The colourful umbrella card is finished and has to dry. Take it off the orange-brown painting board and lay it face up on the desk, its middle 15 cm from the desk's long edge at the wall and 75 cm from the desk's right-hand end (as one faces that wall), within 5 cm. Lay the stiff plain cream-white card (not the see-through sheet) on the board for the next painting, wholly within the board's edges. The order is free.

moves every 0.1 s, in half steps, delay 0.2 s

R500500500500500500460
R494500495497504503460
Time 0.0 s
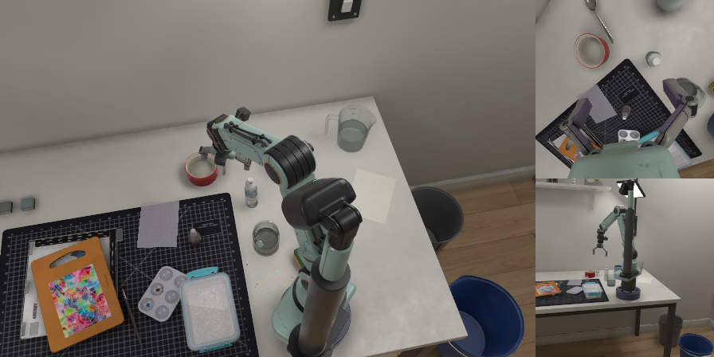C558 R477750415496597525597510477092e511662356

R483502486495512506460
R468504476493522512500
R454506464489532517460
R444506458486538520460
R439508454484540523460
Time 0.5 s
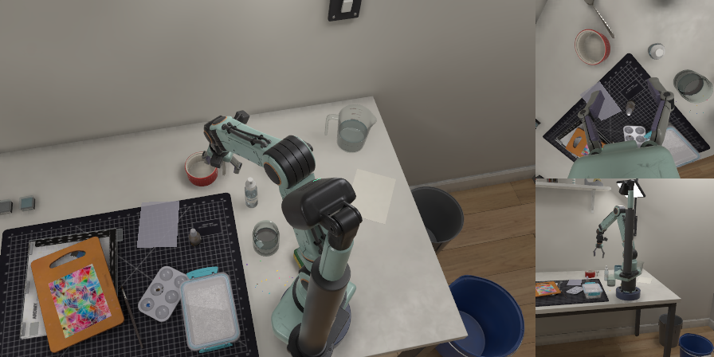C558 R473750411493597522593514467043e511663356

R438508453484542523471
R438508453481542523500
R436508455479542522500
R436508455479544519500
R435508456479544519500
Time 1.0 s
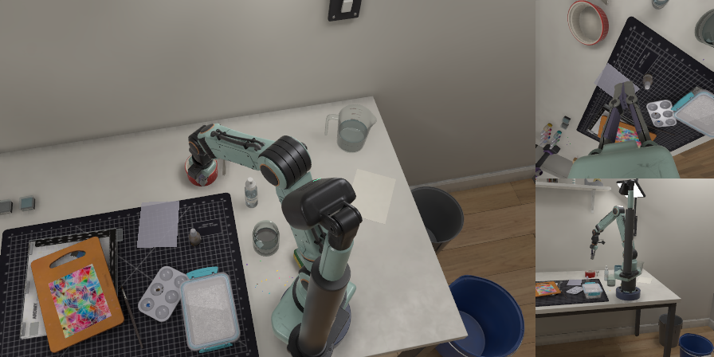C558 R462752403484598515579521443000e510663356

R434508455479544519500
R435508456477542518500
R435508453475542518500
R435508456475542518500
R435508456474542515500
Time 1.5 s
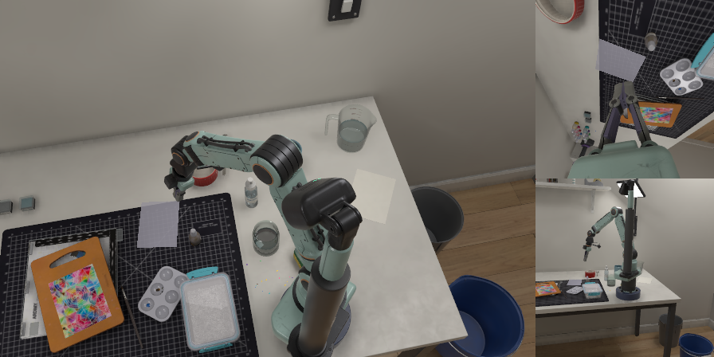C558 R448754392474596505553518417000e506665359

R435508456474542515500
R435508456473540514500
R435508456471540512500
R434508458471540512500
R434508458470540511500
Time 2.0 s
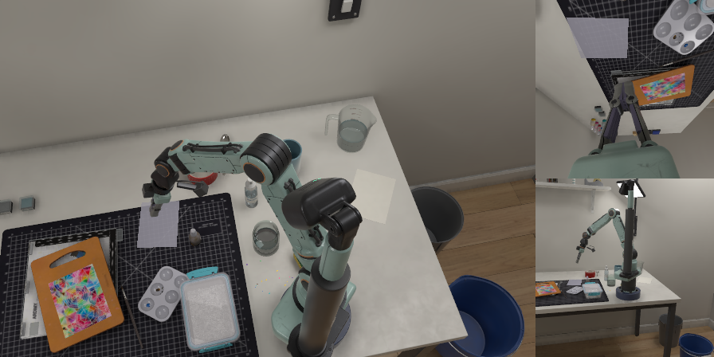C558 R436755384465594497528507404000e502667361

R434510458470540511500
R435512456468540510500
R435514456468540510500
R437518457467540509500
R437520457465538507500
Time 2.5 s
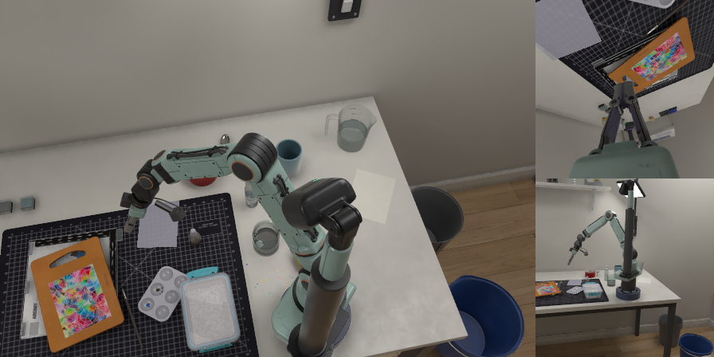C558 R422758374456589487497484401000e496672365

R438524459465538507500
R440528460465536507500
R440532460464536506500
R441536458464536506500
R442540460462536505500
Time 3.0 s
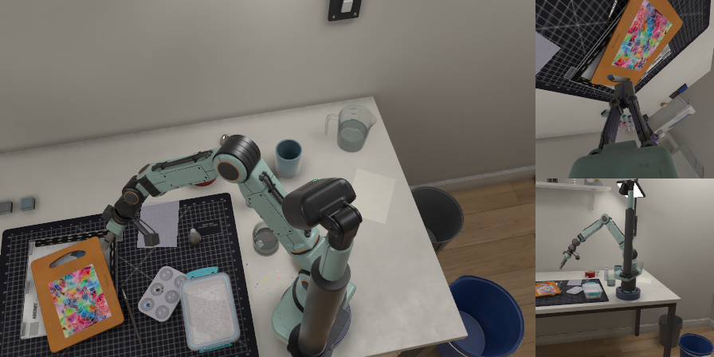C558 R409763365448583479473461412000e488679369

R445544459462534505500
R447546464461532504500
R450548463459532502500
R451552465460532501500
R451556465460532501500
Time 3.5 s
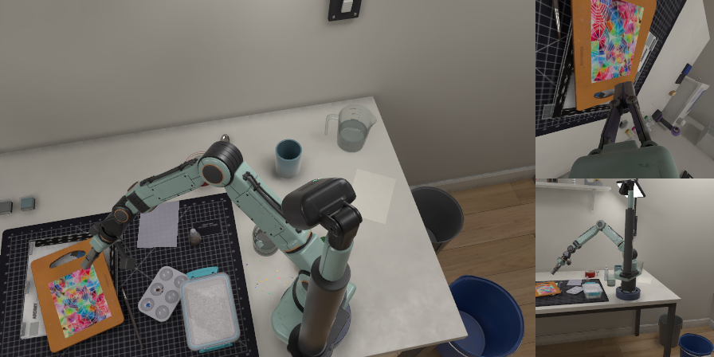C558 R398771357440575471456439435000e480691373

R453564466460530501500
R454574467463526500500
R460574469469520500500
R470566477479514500500
R480546483
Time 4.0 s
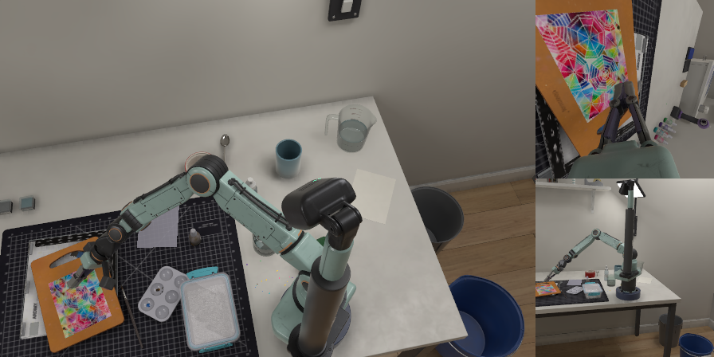C558 R389785350434566464445425463000e473708376

R491524492494504501500
hold
hold
R500502500
R499508502
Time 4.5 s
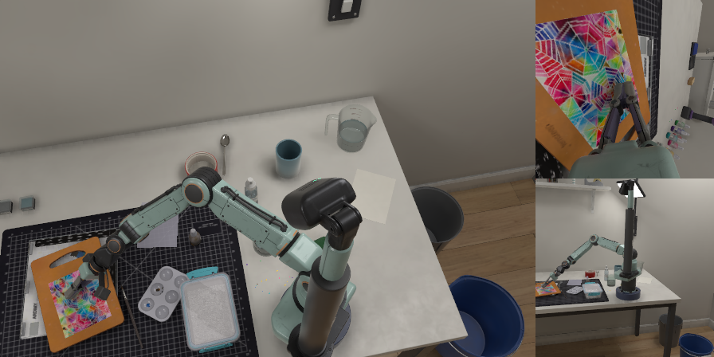C558 R386790348433564463444423469000e470714376

R499516502
R499516502
R502514501
R510506506
R525506511
R543506520
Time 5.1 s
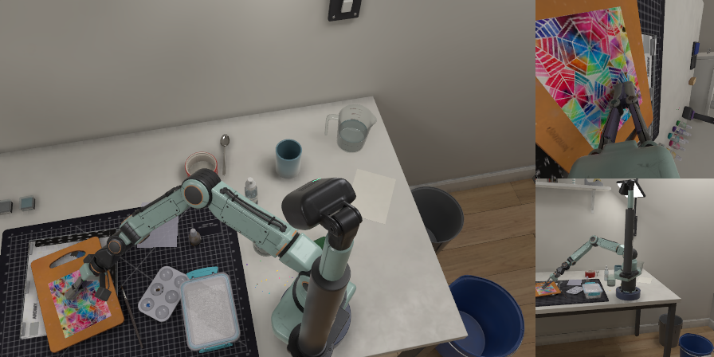C558 R386792348432564463444423470000e470716376

R559506526
R568508531
R571506533
R562506529
R550506524
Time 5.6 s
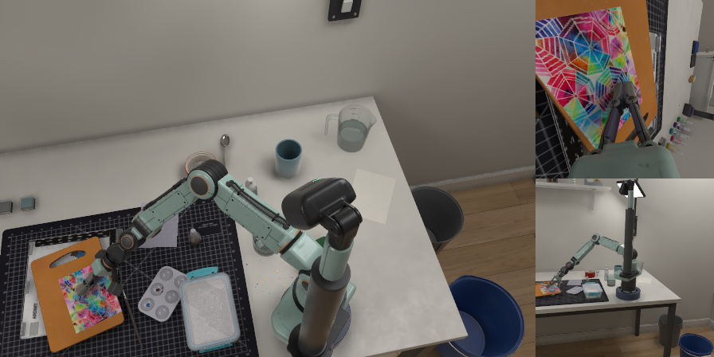C558 R395792352432563463445423470000e475711381

R532506514
R519506508
hold
hold
hold
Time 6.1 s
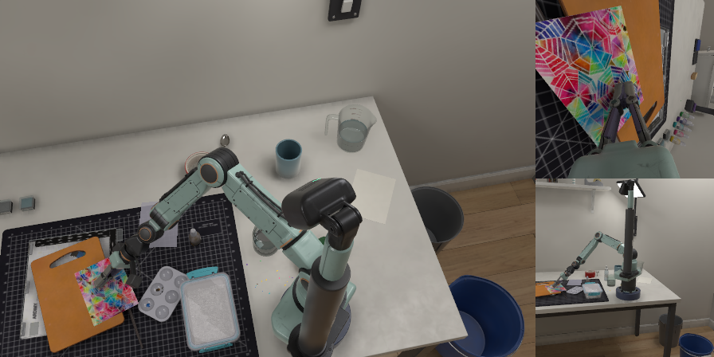C558 R402792356432563463444423470000e479709384

R516488508500500500520
R530472517499500502500
R564468535496498507500e556470536
R588478548494496510500e573478550
R592506549494496510500e569504555
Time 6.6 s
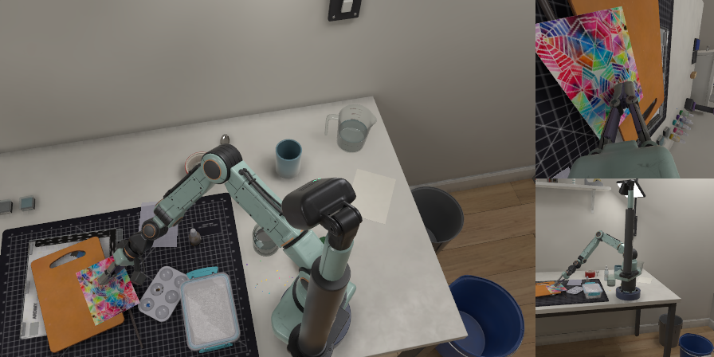C558 R405790357432563463445422470002e480707385

R571528536495498509500
R530538514
R495534496
R472522484
R466510482
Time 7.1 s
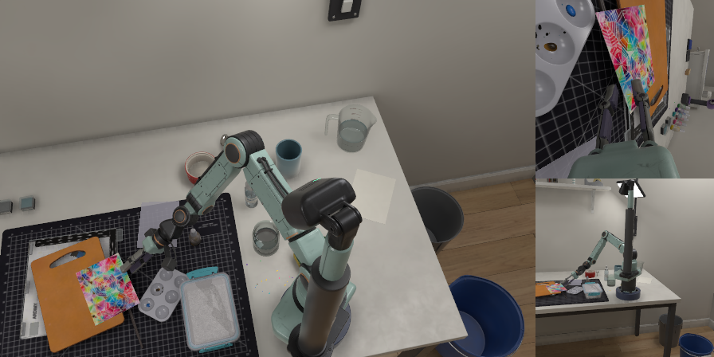C558 R418793365429557460450418472020e490709394

R473500485
R485492493500500500480
R494482498
R498472499
R495460496
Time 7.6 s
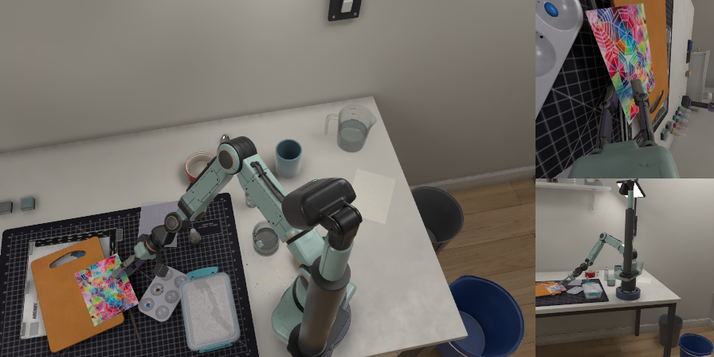C558 R413793362429557460450418472009e487711393

R493450496
R485438493
R479432488
R477436486
R477448486
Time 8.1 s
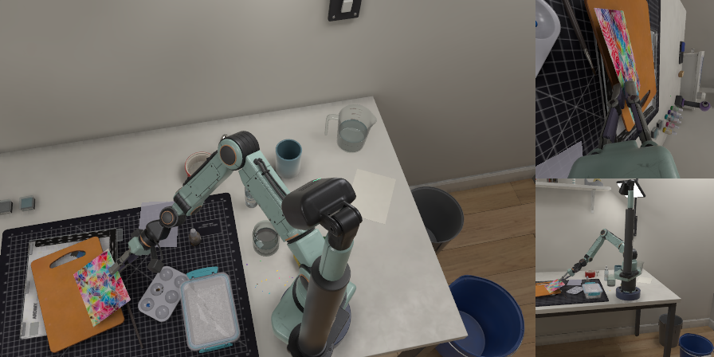C558 R412784361428556459451417472001e488705391

R482464490
hold
hold
hold
hold
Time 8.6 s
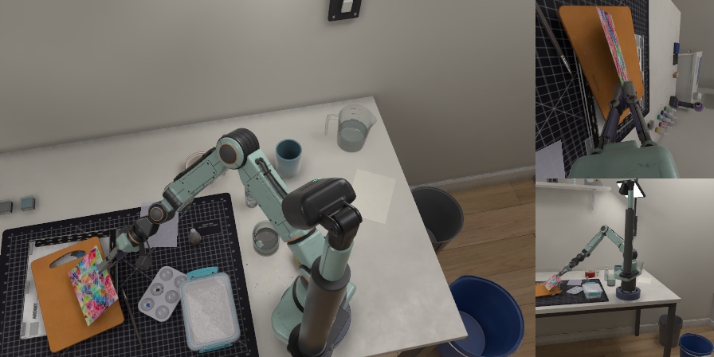C558 R408776359429557460450418472000e488697387

R501492514501506496500
R503482531502514491500
R503472555503526487500
R505470575503534484500
R507474592504542483500
R507482600504544483500
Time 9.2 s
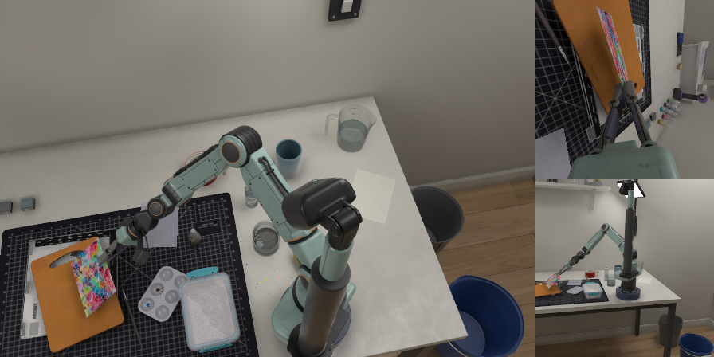C558 R408773364428561466444421475000e490694386

R509488604504546485500
R511494606503548487500
R512496604505548491500
R514500605504548493500
R515500604505548497500
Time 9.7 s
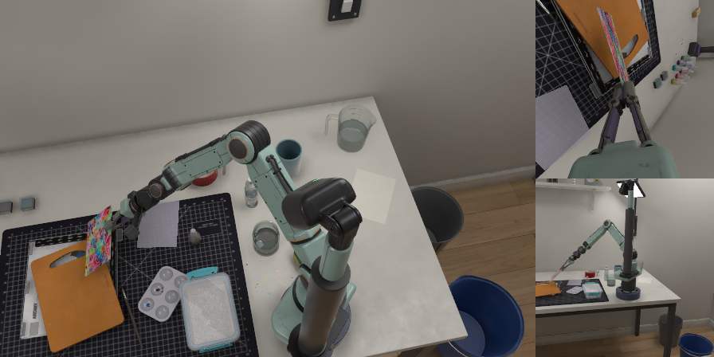C558 R410770387429570493430429496000e494688384

R515500604506548499500
R516502602506548502500
R516506602506548505500
R517514601505548507500
R519522599507548511500
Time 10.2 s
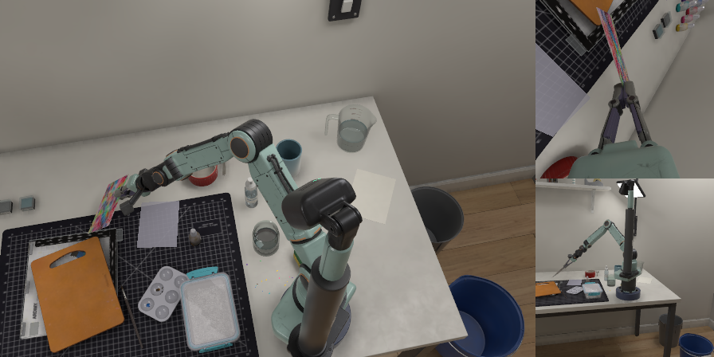C558 R413770408432570519432429517000e495688385

R519532596507548514500
R520544592508546515500
R519556581508542515500
R516562568508536515500
R513560550505528512500
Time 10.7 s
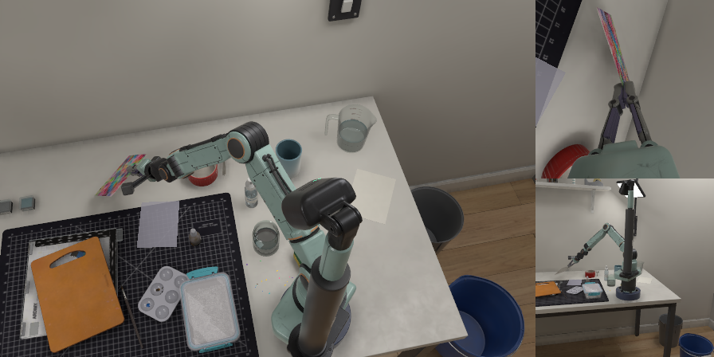C558 R416777427436563544447422534000e492696389

R509550533505520509512
R506534518
R504520508
R504514501
R505516497
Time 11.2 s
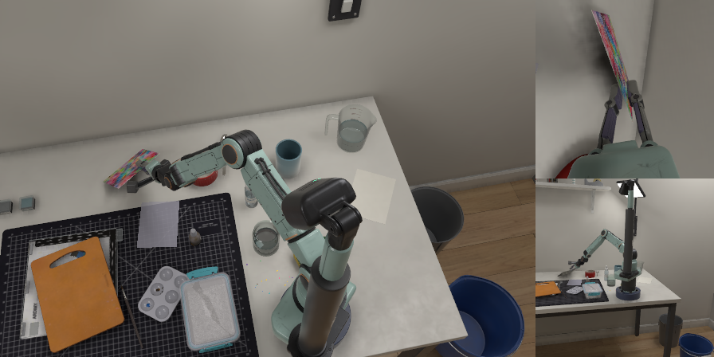C558 R418786434439557555457418538018e489706392

R508530491
R510542488
R510546488
R512540489
R517526486
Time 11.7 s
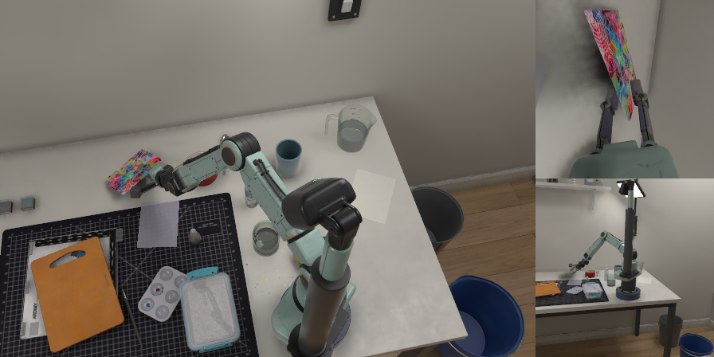C558 R419792433439557555457418538018e489710393

R522514480
R530502473
R532498472
R524496478
hold
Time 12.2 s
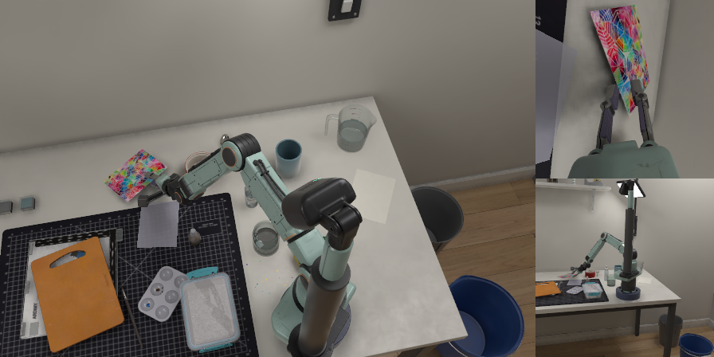C558 R423796430439557555457418538018e489710394

hold
R501500498
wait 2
R504476501
R512448502498498499500
R525412505
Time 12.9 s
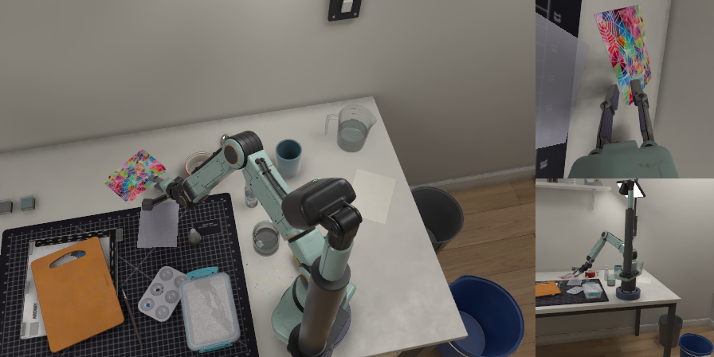C558 R425795427439557555457418538018e490708394

R539388506498496499482
R555376509498496499500e574390474
R572376511498494499500
R590388510
R606402510498494499500
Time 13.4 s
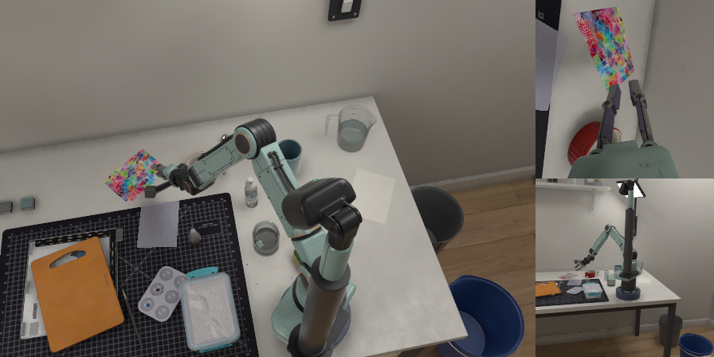C558 R432776429438558553456419538000e502689390

R620422506
R632440504497496497500
R641462500497496497500
R644478496498494499500
R647490493500494497500
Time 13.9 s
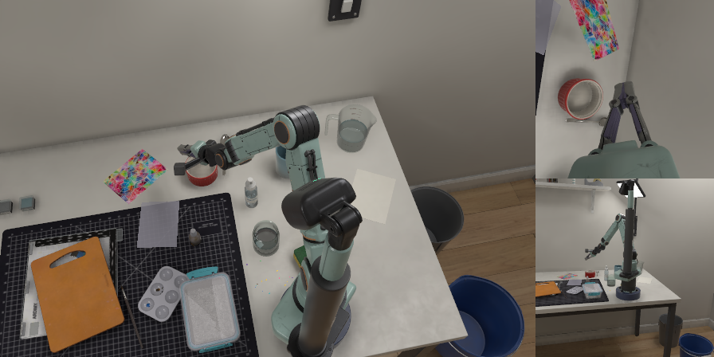C558 R455758431438560550453420537000e521673381

R647496490
R646498487498496499500
R646500487498496499500
R646500487498494499500
R648500488498494499500
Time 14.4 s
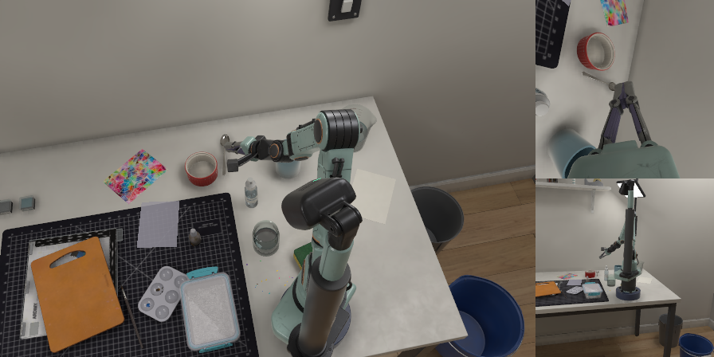C558 R485756429437561548451421536000e536669376

R647500490498494499500
R648500491e572510482
R648500491498496499500
R648502491498496499500
R647508490500494497500
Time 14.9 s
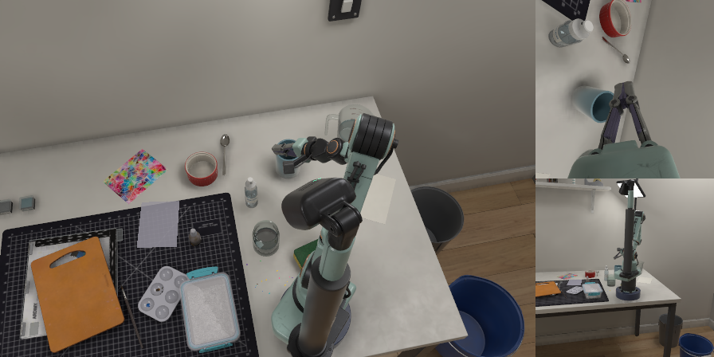C558 R512756428436562545449421535000e547669373

R647516490500494497500
R641534487
R635552485498496499500
R623574483498496499500
R612592482498494499500
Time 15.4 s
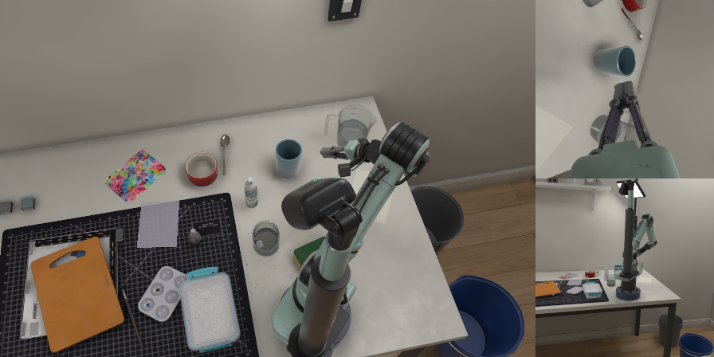C558 R545759426435563542447422534000e565677373

R595608483498494499500
R579620483
R560624488498498499500
R543620489498498499500
R529598493
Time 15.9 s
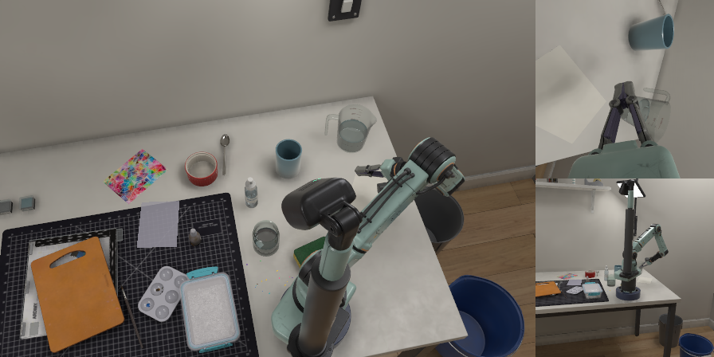C558 R564777424434563539445423532000e578692377

R518574494
R510542498
R504520498
hold
R500502500
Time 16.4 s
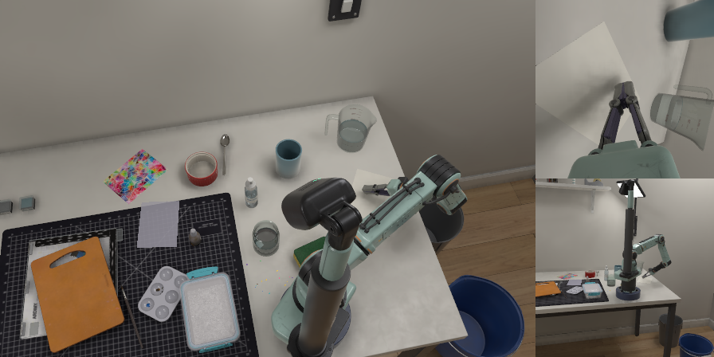C558 R571796422433564538445423532000e585709379

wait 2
R500508500
R500514500
R500516500
R502512501
R509508502500508500500
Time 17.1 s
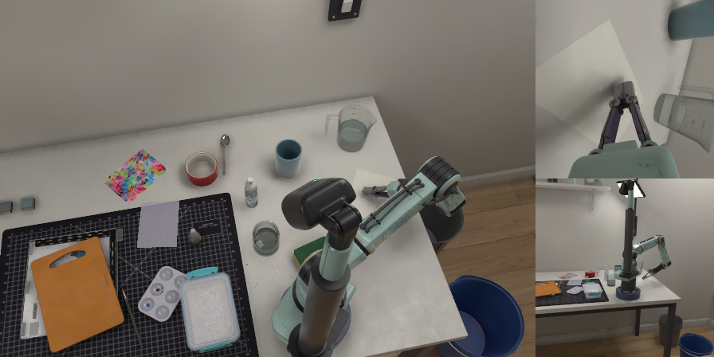C558 R571798422434564538445423532000e586711380

R522506502500516500500
R537506505498530499500
R552506507498538499500
R560506509498546499500
R563506509498548499500
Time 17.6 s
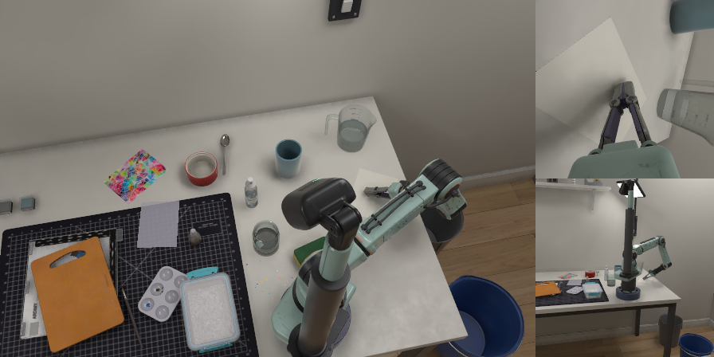C558 R574798423437564545448423537000e588711378

R556506508498542499500
R545506506500534497500
R529506503500522497500
hold
hold
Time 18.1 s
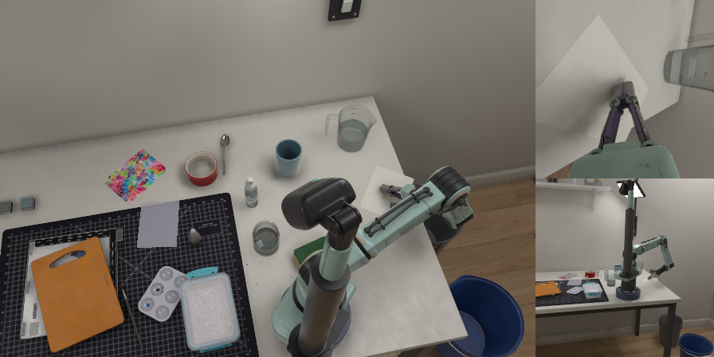C558 R584798425451564560460423549000e590710373

hold
hold
R513486500502498494526
R528468500508494491500
R564464504518486484500
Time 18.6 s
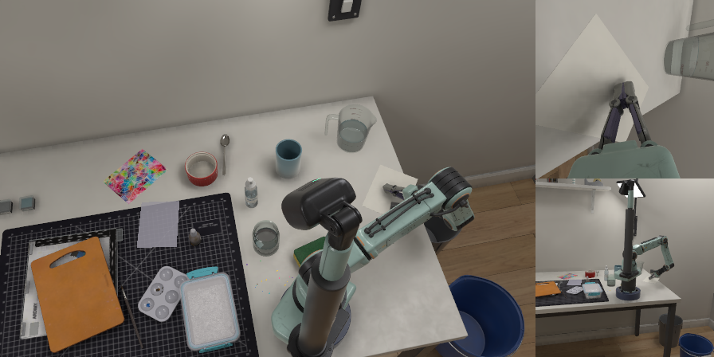C558 R585798425454564562462423551000e590710373

R600474508525482482500
R620492509529478480500
R619508511527480481500
R582530511520486485500
R540546515
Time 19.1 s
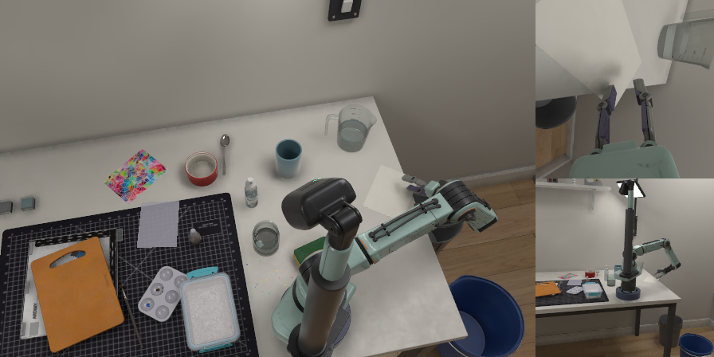C558 R604794427453559566447421533026e596719367

R502542523
R482528531
R472512537
R472504534
R481496523
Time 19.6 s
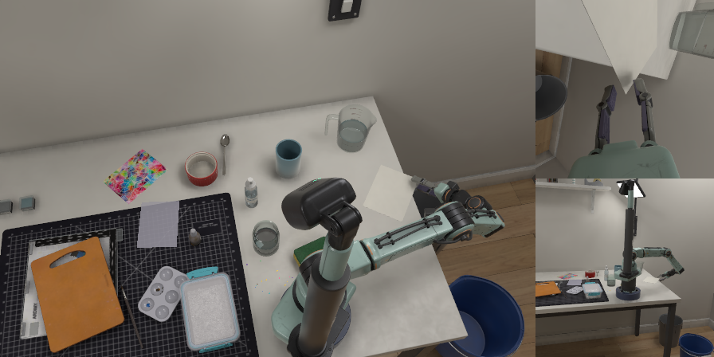C558 R606801432453557567444422527026e596731367

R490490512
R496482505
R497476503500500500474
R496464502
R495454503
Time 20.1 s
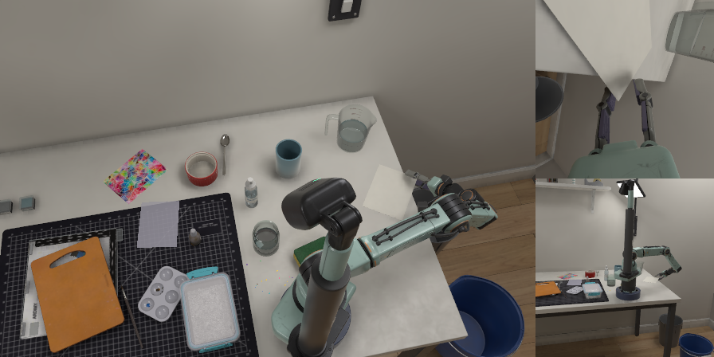C558 R604799435453557567444422527026e595727370

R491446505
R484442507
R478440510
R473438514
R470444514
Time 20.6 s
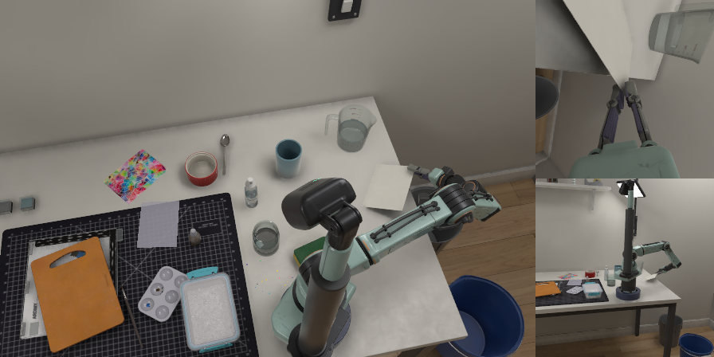C558 R601788436453557567444422527005e593717370

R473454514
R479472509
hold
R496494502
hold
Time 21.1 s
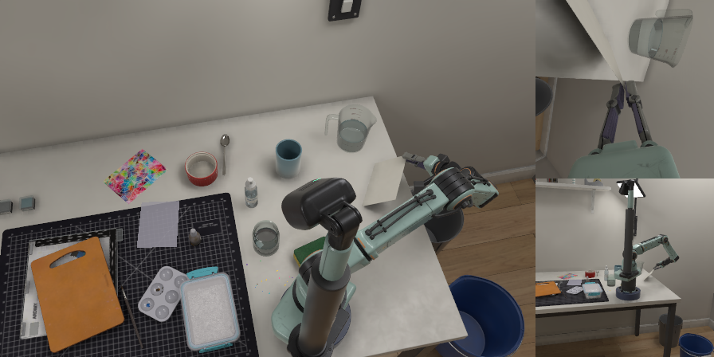C558 R596780438453557567444422527004e590708372

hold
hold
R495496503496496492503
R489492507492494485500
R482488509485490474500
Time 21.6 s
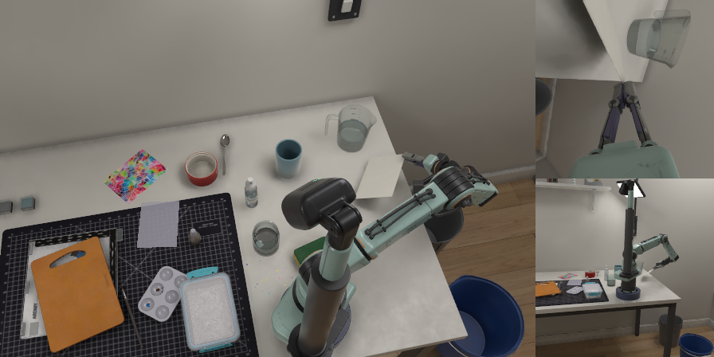C558 R596779438453558567443422527000e590707372

R477486509482488469500
R475486508478488464500
R472486508477486462500
R469488506477486462500
R467490501477488462500
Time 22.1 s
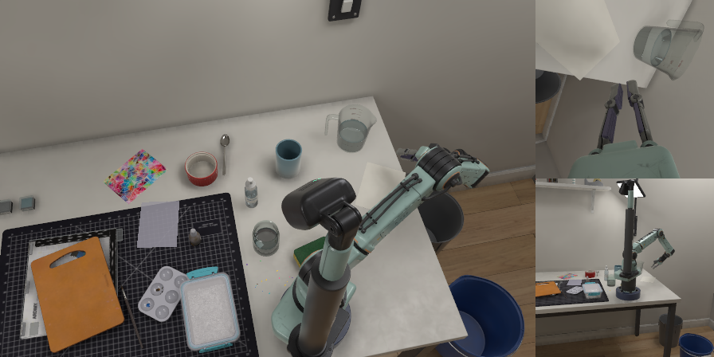C558 R592777440463574556426440530008e579695378

R466496497477488465500
R467500493479490466500
R469504487482492475500
R474506484489494483500
R483506483
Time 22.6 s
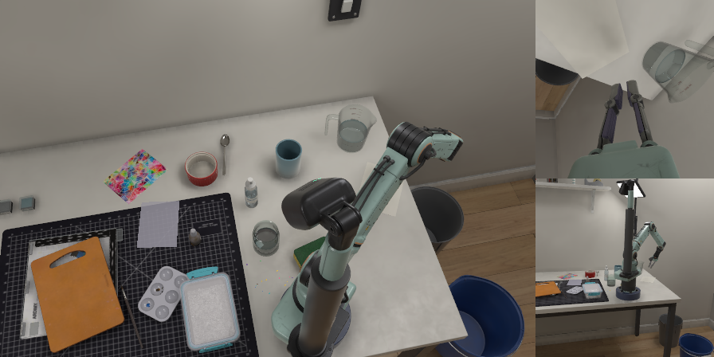C558 R585776439479589541412465531008e564686383

R487506487
R496504492500500497500
R497502497
hold
hold
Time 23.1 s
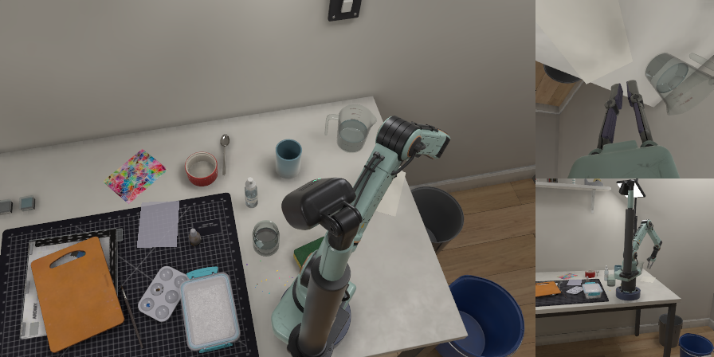C558 R583777437482590539410469530008e561684384

hold
R498508496501502508500
R495518491502504517503
R493534484501508530503
R490544478502510538503
R488550474502512544496
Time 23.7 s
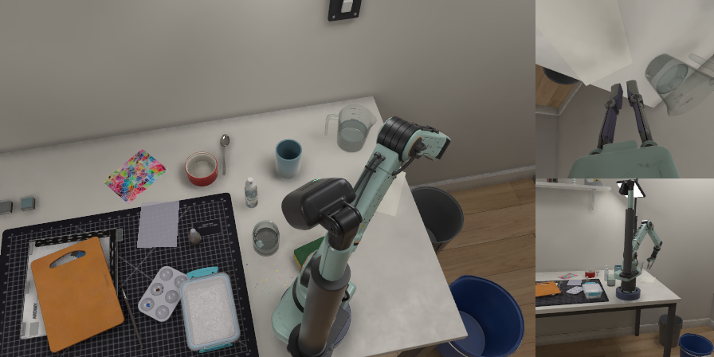C558 R582778436480590539411466531008e563685384

R486550473504514545495
R486550473506514546500
R488550474506514546500
R486548476504512545495
R490544478504512539500
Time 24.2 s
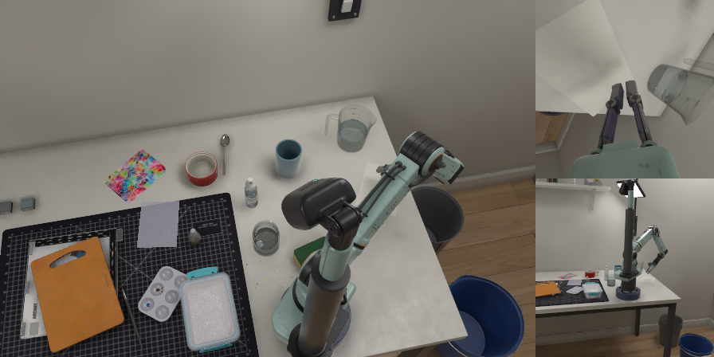C558 R580789431456579544430440538002e578698381

R491536482503508531500
R493528486502506523500
R495522493501504514500
R497518497
R500516500
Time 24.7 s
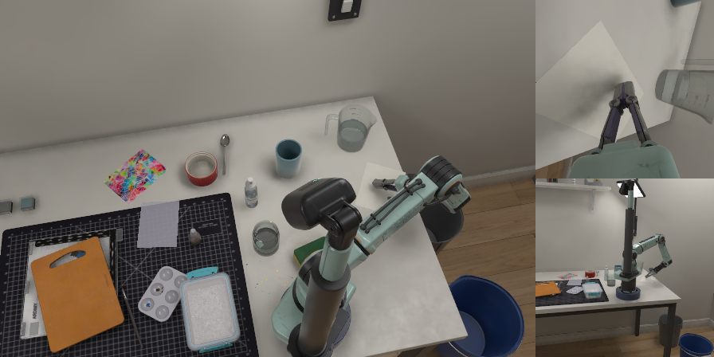C558 R578796427442566548448425540000e586709378

hold
R507506501500506500500
R517506501498512499500
R529506503498522499500
R537506505498530499500
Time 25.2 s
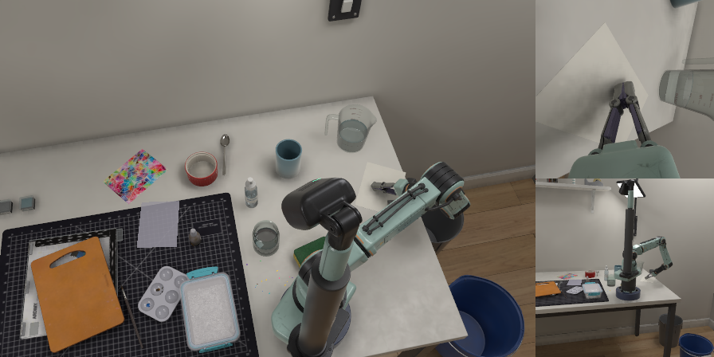C558 R578798427441564549451423541000e588712378

R537506505498530499500
R531506503498526499500
R523506501
R513506500498510499500
hold
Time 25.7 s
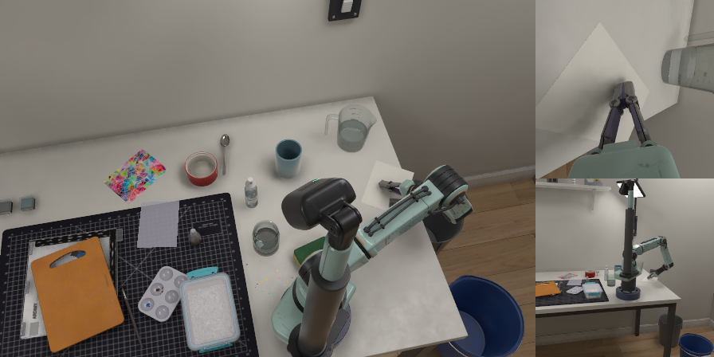C558 R583798428449564558458423548000e589711375

hold
hold
R513488500505498497524
R528474500515494497500
R563470506528490497500
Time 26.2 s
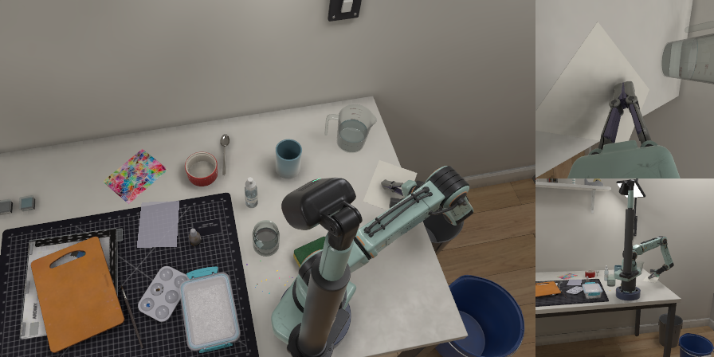C558 R585798428452564560461423550000e590711375

R596478510535488498500
R609490510535486498500
R604498509533486499500e541644430
R590508508528488497500e521656437
R563528509520494498500e502644457
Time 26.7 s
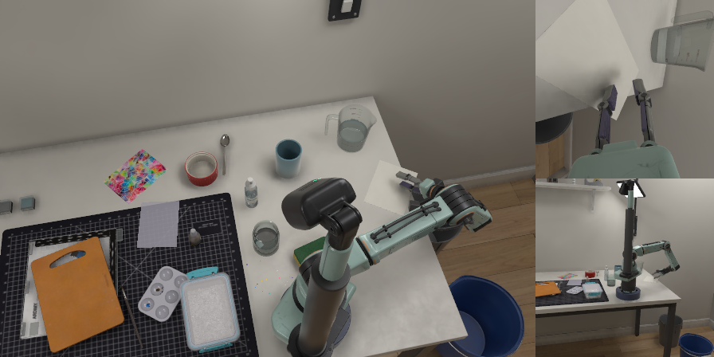C558 R597794430448553567457416533024e596721368

R534542513513500497500e487614487
R500538521
R482522531
R472508537
R474502531
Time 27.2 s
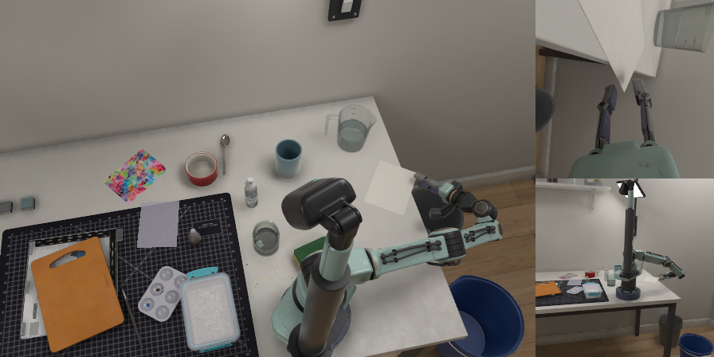C558 R608800433445544571455413519024e597747361

R483498520
R494490510
R499480504
R499468502
R496458502
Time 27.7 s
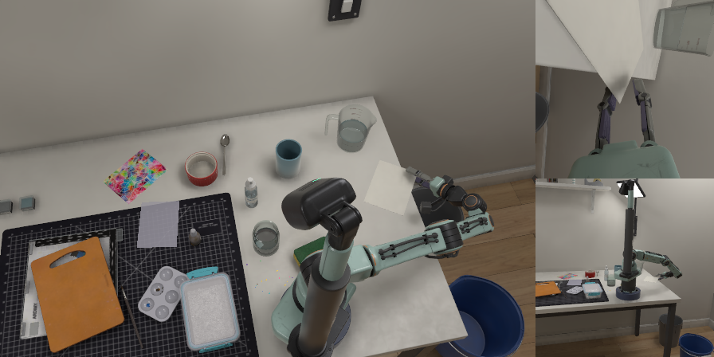C558 R604800438445544571455413519024e596745364

R492454504
R489458504
R488464505
R492478504
R496488502
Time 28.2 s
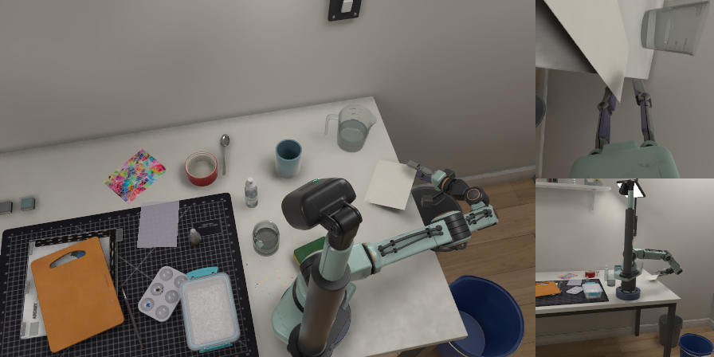C558 R603792438445544571455413519024e597733365

hold
R500498500500500500476
hold
R500500500
hold
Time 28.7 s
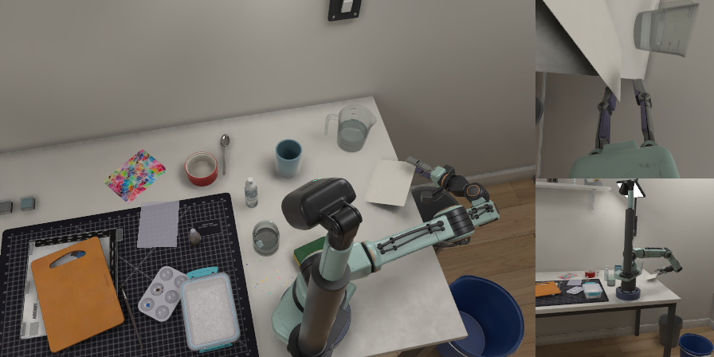C558 R602789439445544571455413519024e597731365

hold
hold
R500498500
R500488500
R500476500
R500466500
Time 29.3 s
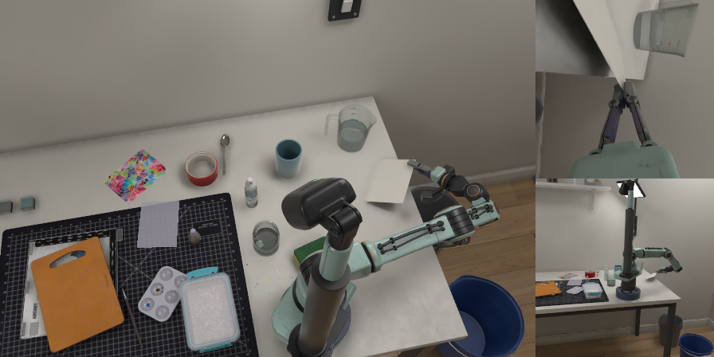C558 R602789439445544571455413519000e597731365

R500464500
R500474500
hold
hold
hold
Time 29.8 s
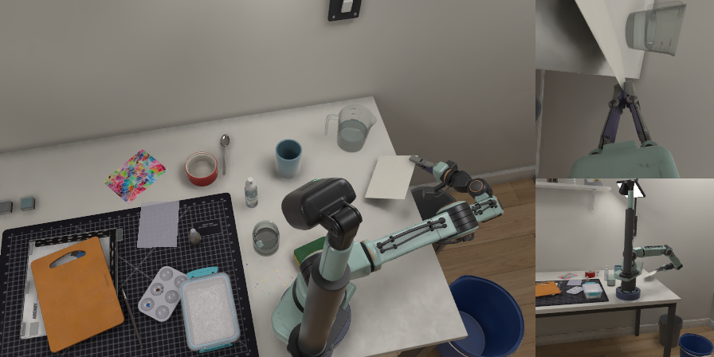C558 R602784439445544571455413519000e597726365

hold
R491476495500498500500
R479452490498496499500
R462416486498492496500
R446394484498490496500
R427382481497488495500
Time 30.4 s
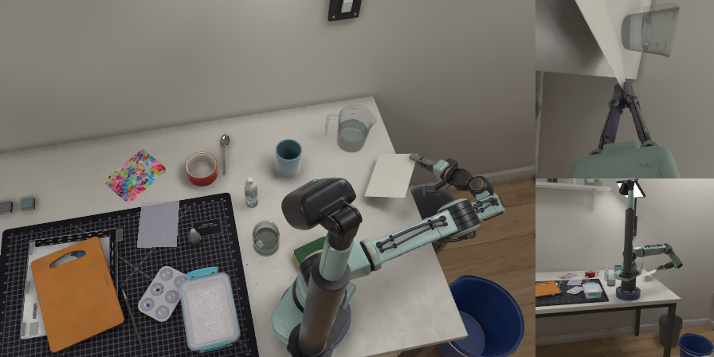C558 R600779438444544570454413519000e597718364

R412384484497488495500
R397396489497486495500
R383408499498486496500
R373426506498486496500
R363442514498486496500
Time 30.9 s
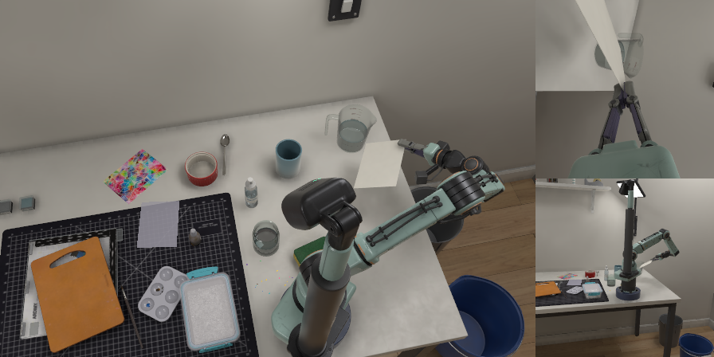C558 R584757435441548565449415517000e585691364

R360460518498486496500
R356474520498486496500
R352486517498486496500
R352494515498486496500
R352498509498486496500
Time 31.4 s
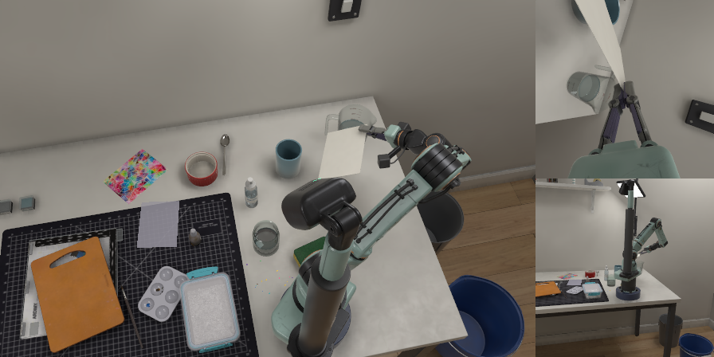C558 R559747437437550559446417513000e573679366

R351498503498486496500
R350500495498486496500
R351500488498484496500
R352500478498484496500
R353498471500484497500
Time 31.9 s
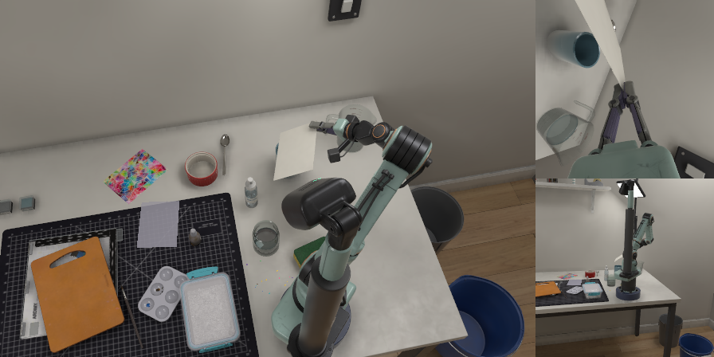C558 R526746438433553551442419508000e557671370

R355498465500486497500e446482502
R357500459500486497500
R358500454500486497500
R359500447500486497500
R360500443500486500500
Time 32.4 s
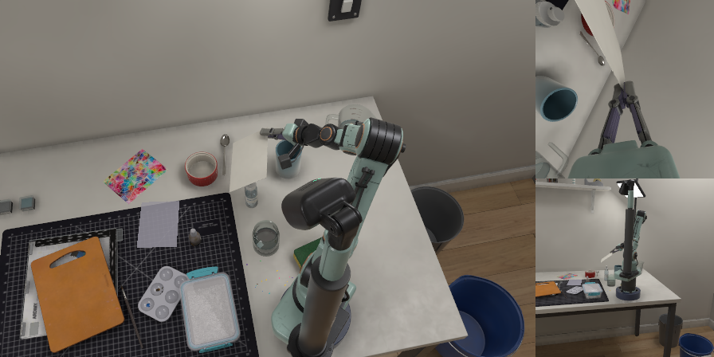C558 R499746432429555545440420503000e547668370

R361498441500486500500
R363500440500486500500
R364498438501486498500
R365500437500486500500
R366498435500486500500e444508513
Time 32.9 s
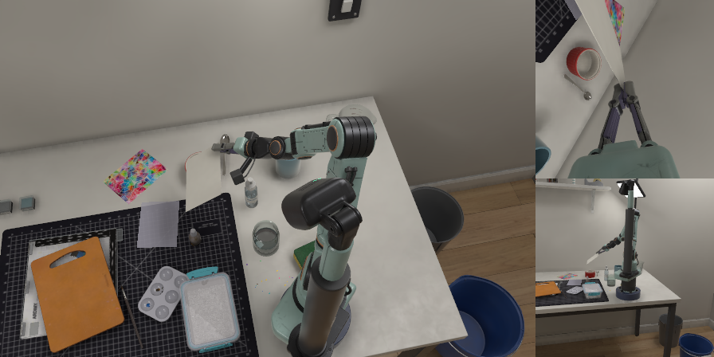C558 R468746419425556537439421496000e533666371

R365500434500486500500
R366500432500486500500
R367502428500486500500
R370504425502486501500
R372510422502486501500
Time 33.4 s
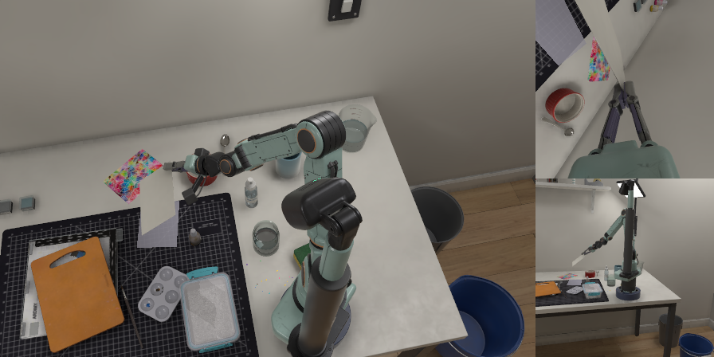C558 R441746405422556530439421490000e520668374

R375516419502486501500
R379526417502486501500
R383536415502486501500
R389548415502486501500e405564517
R396562416502486501500
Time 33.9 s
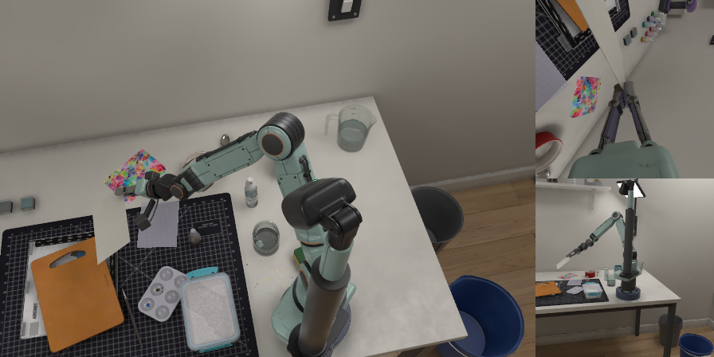C558 R415749389419555522441421483000e503676377

R406578419502486501500
R417592425500488503500
R432602435500490503500
R446604447
R461590459502496501500
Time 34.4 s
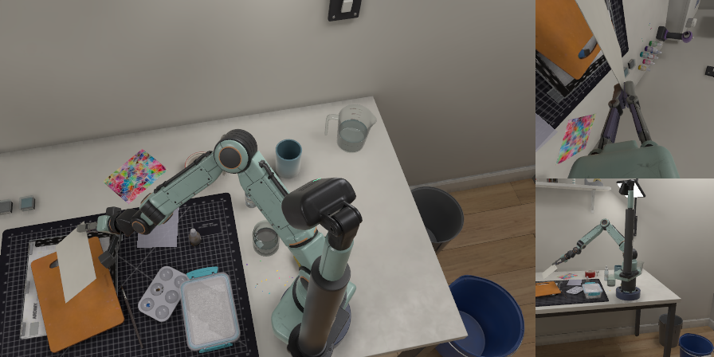C558 R397761373417554516444420478000e487688378

R473568473
R486540486
hold
hold
hold
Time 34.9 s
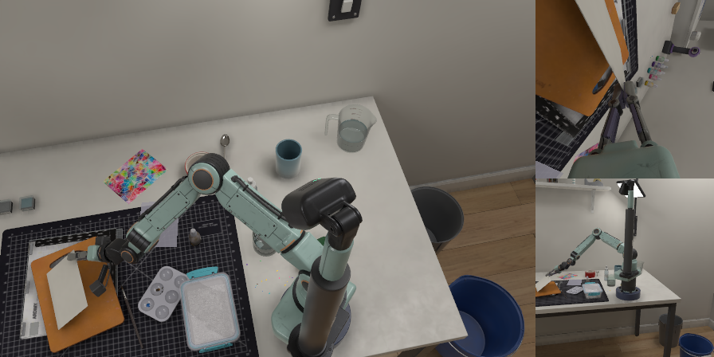C558 R389778365416553514445420476000e475703376

hold
R501506498500500500512
R503512500
R504518501
R507522504
R512532505
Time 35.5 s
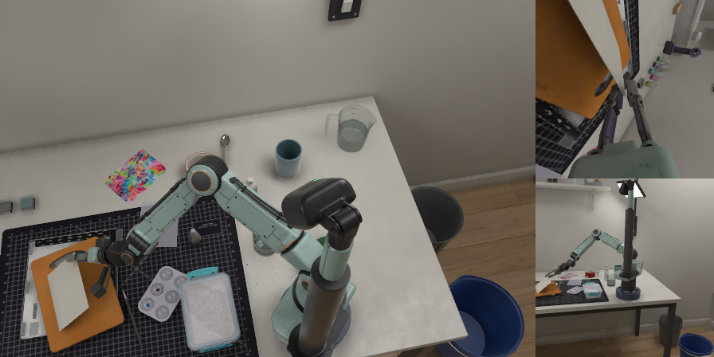C558 R389780365416553514445420476015e474704376

R518542507
R516546506
R516540506
R520526504
R529514506
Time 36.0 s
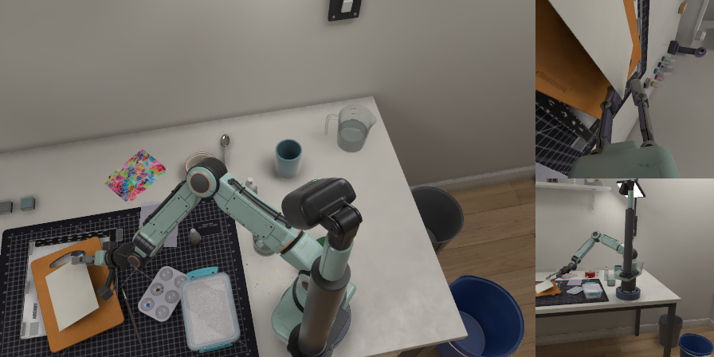C558 R391787366416553514445420476018e473709378

R539502506
R543494508500500500507
R540474505
R537454500500500500540
R536426494500500500540
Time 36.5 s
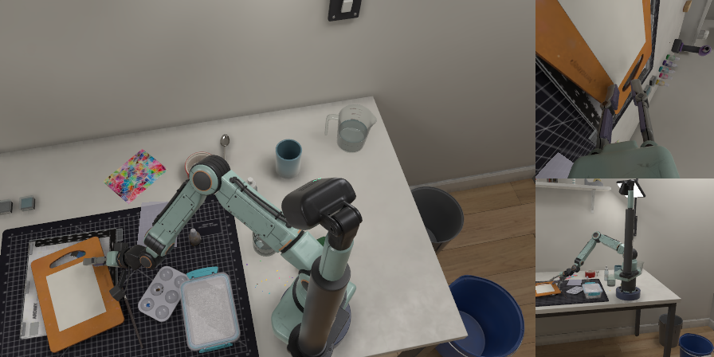C558 R398789367416553513445420476018e476707380

R537406490500500500540
R536402488500500500540
R530414489500500500526
R522444492
R511470496
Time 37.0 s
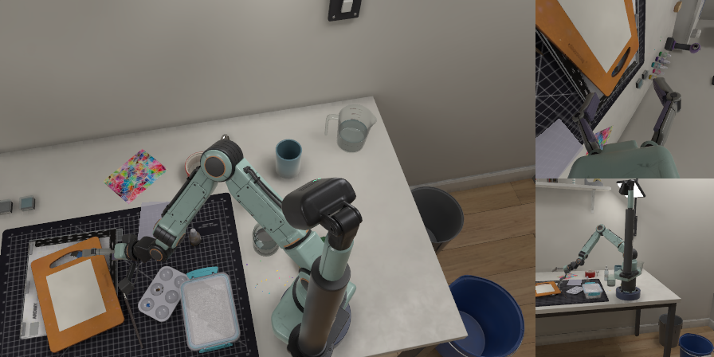C558 R405775366416553513446420476082e482694379

hold
hold
hold
hold
hold
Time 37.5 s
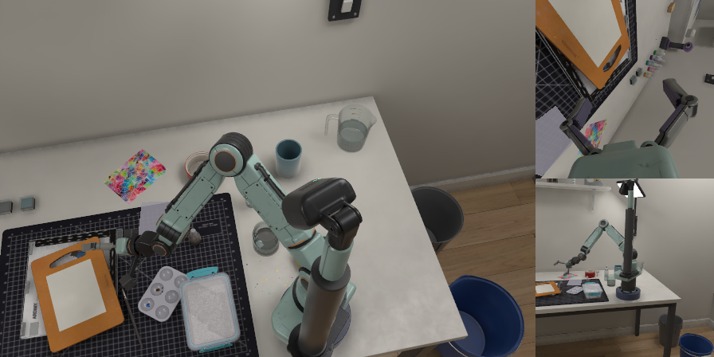C558 R408768365416553514445420476092e486687377

hold
hold
hold
hold
hold
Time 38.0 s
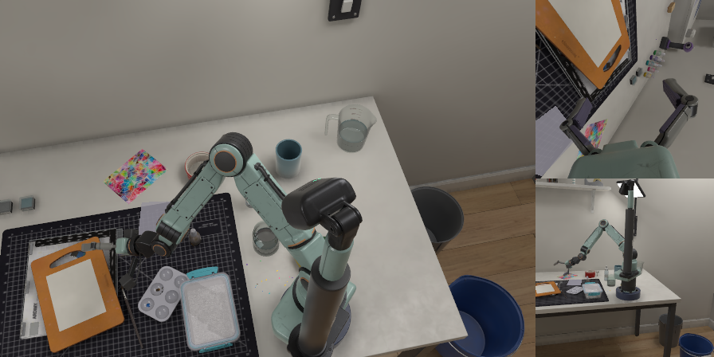C558 R408768365416553514445420476092e486688377

hold
hold
hold
hold
hold
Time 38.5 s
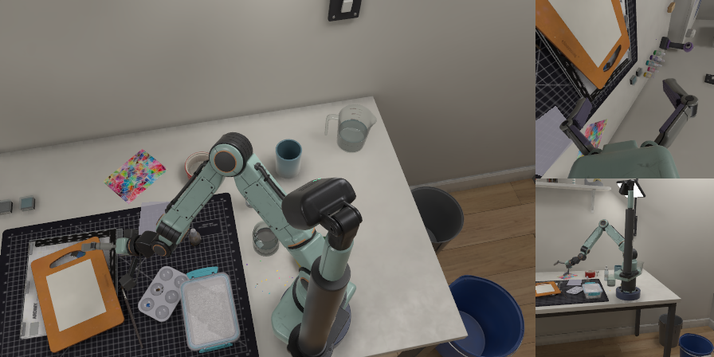C558 R408768365416553514445420476092e486688377

done
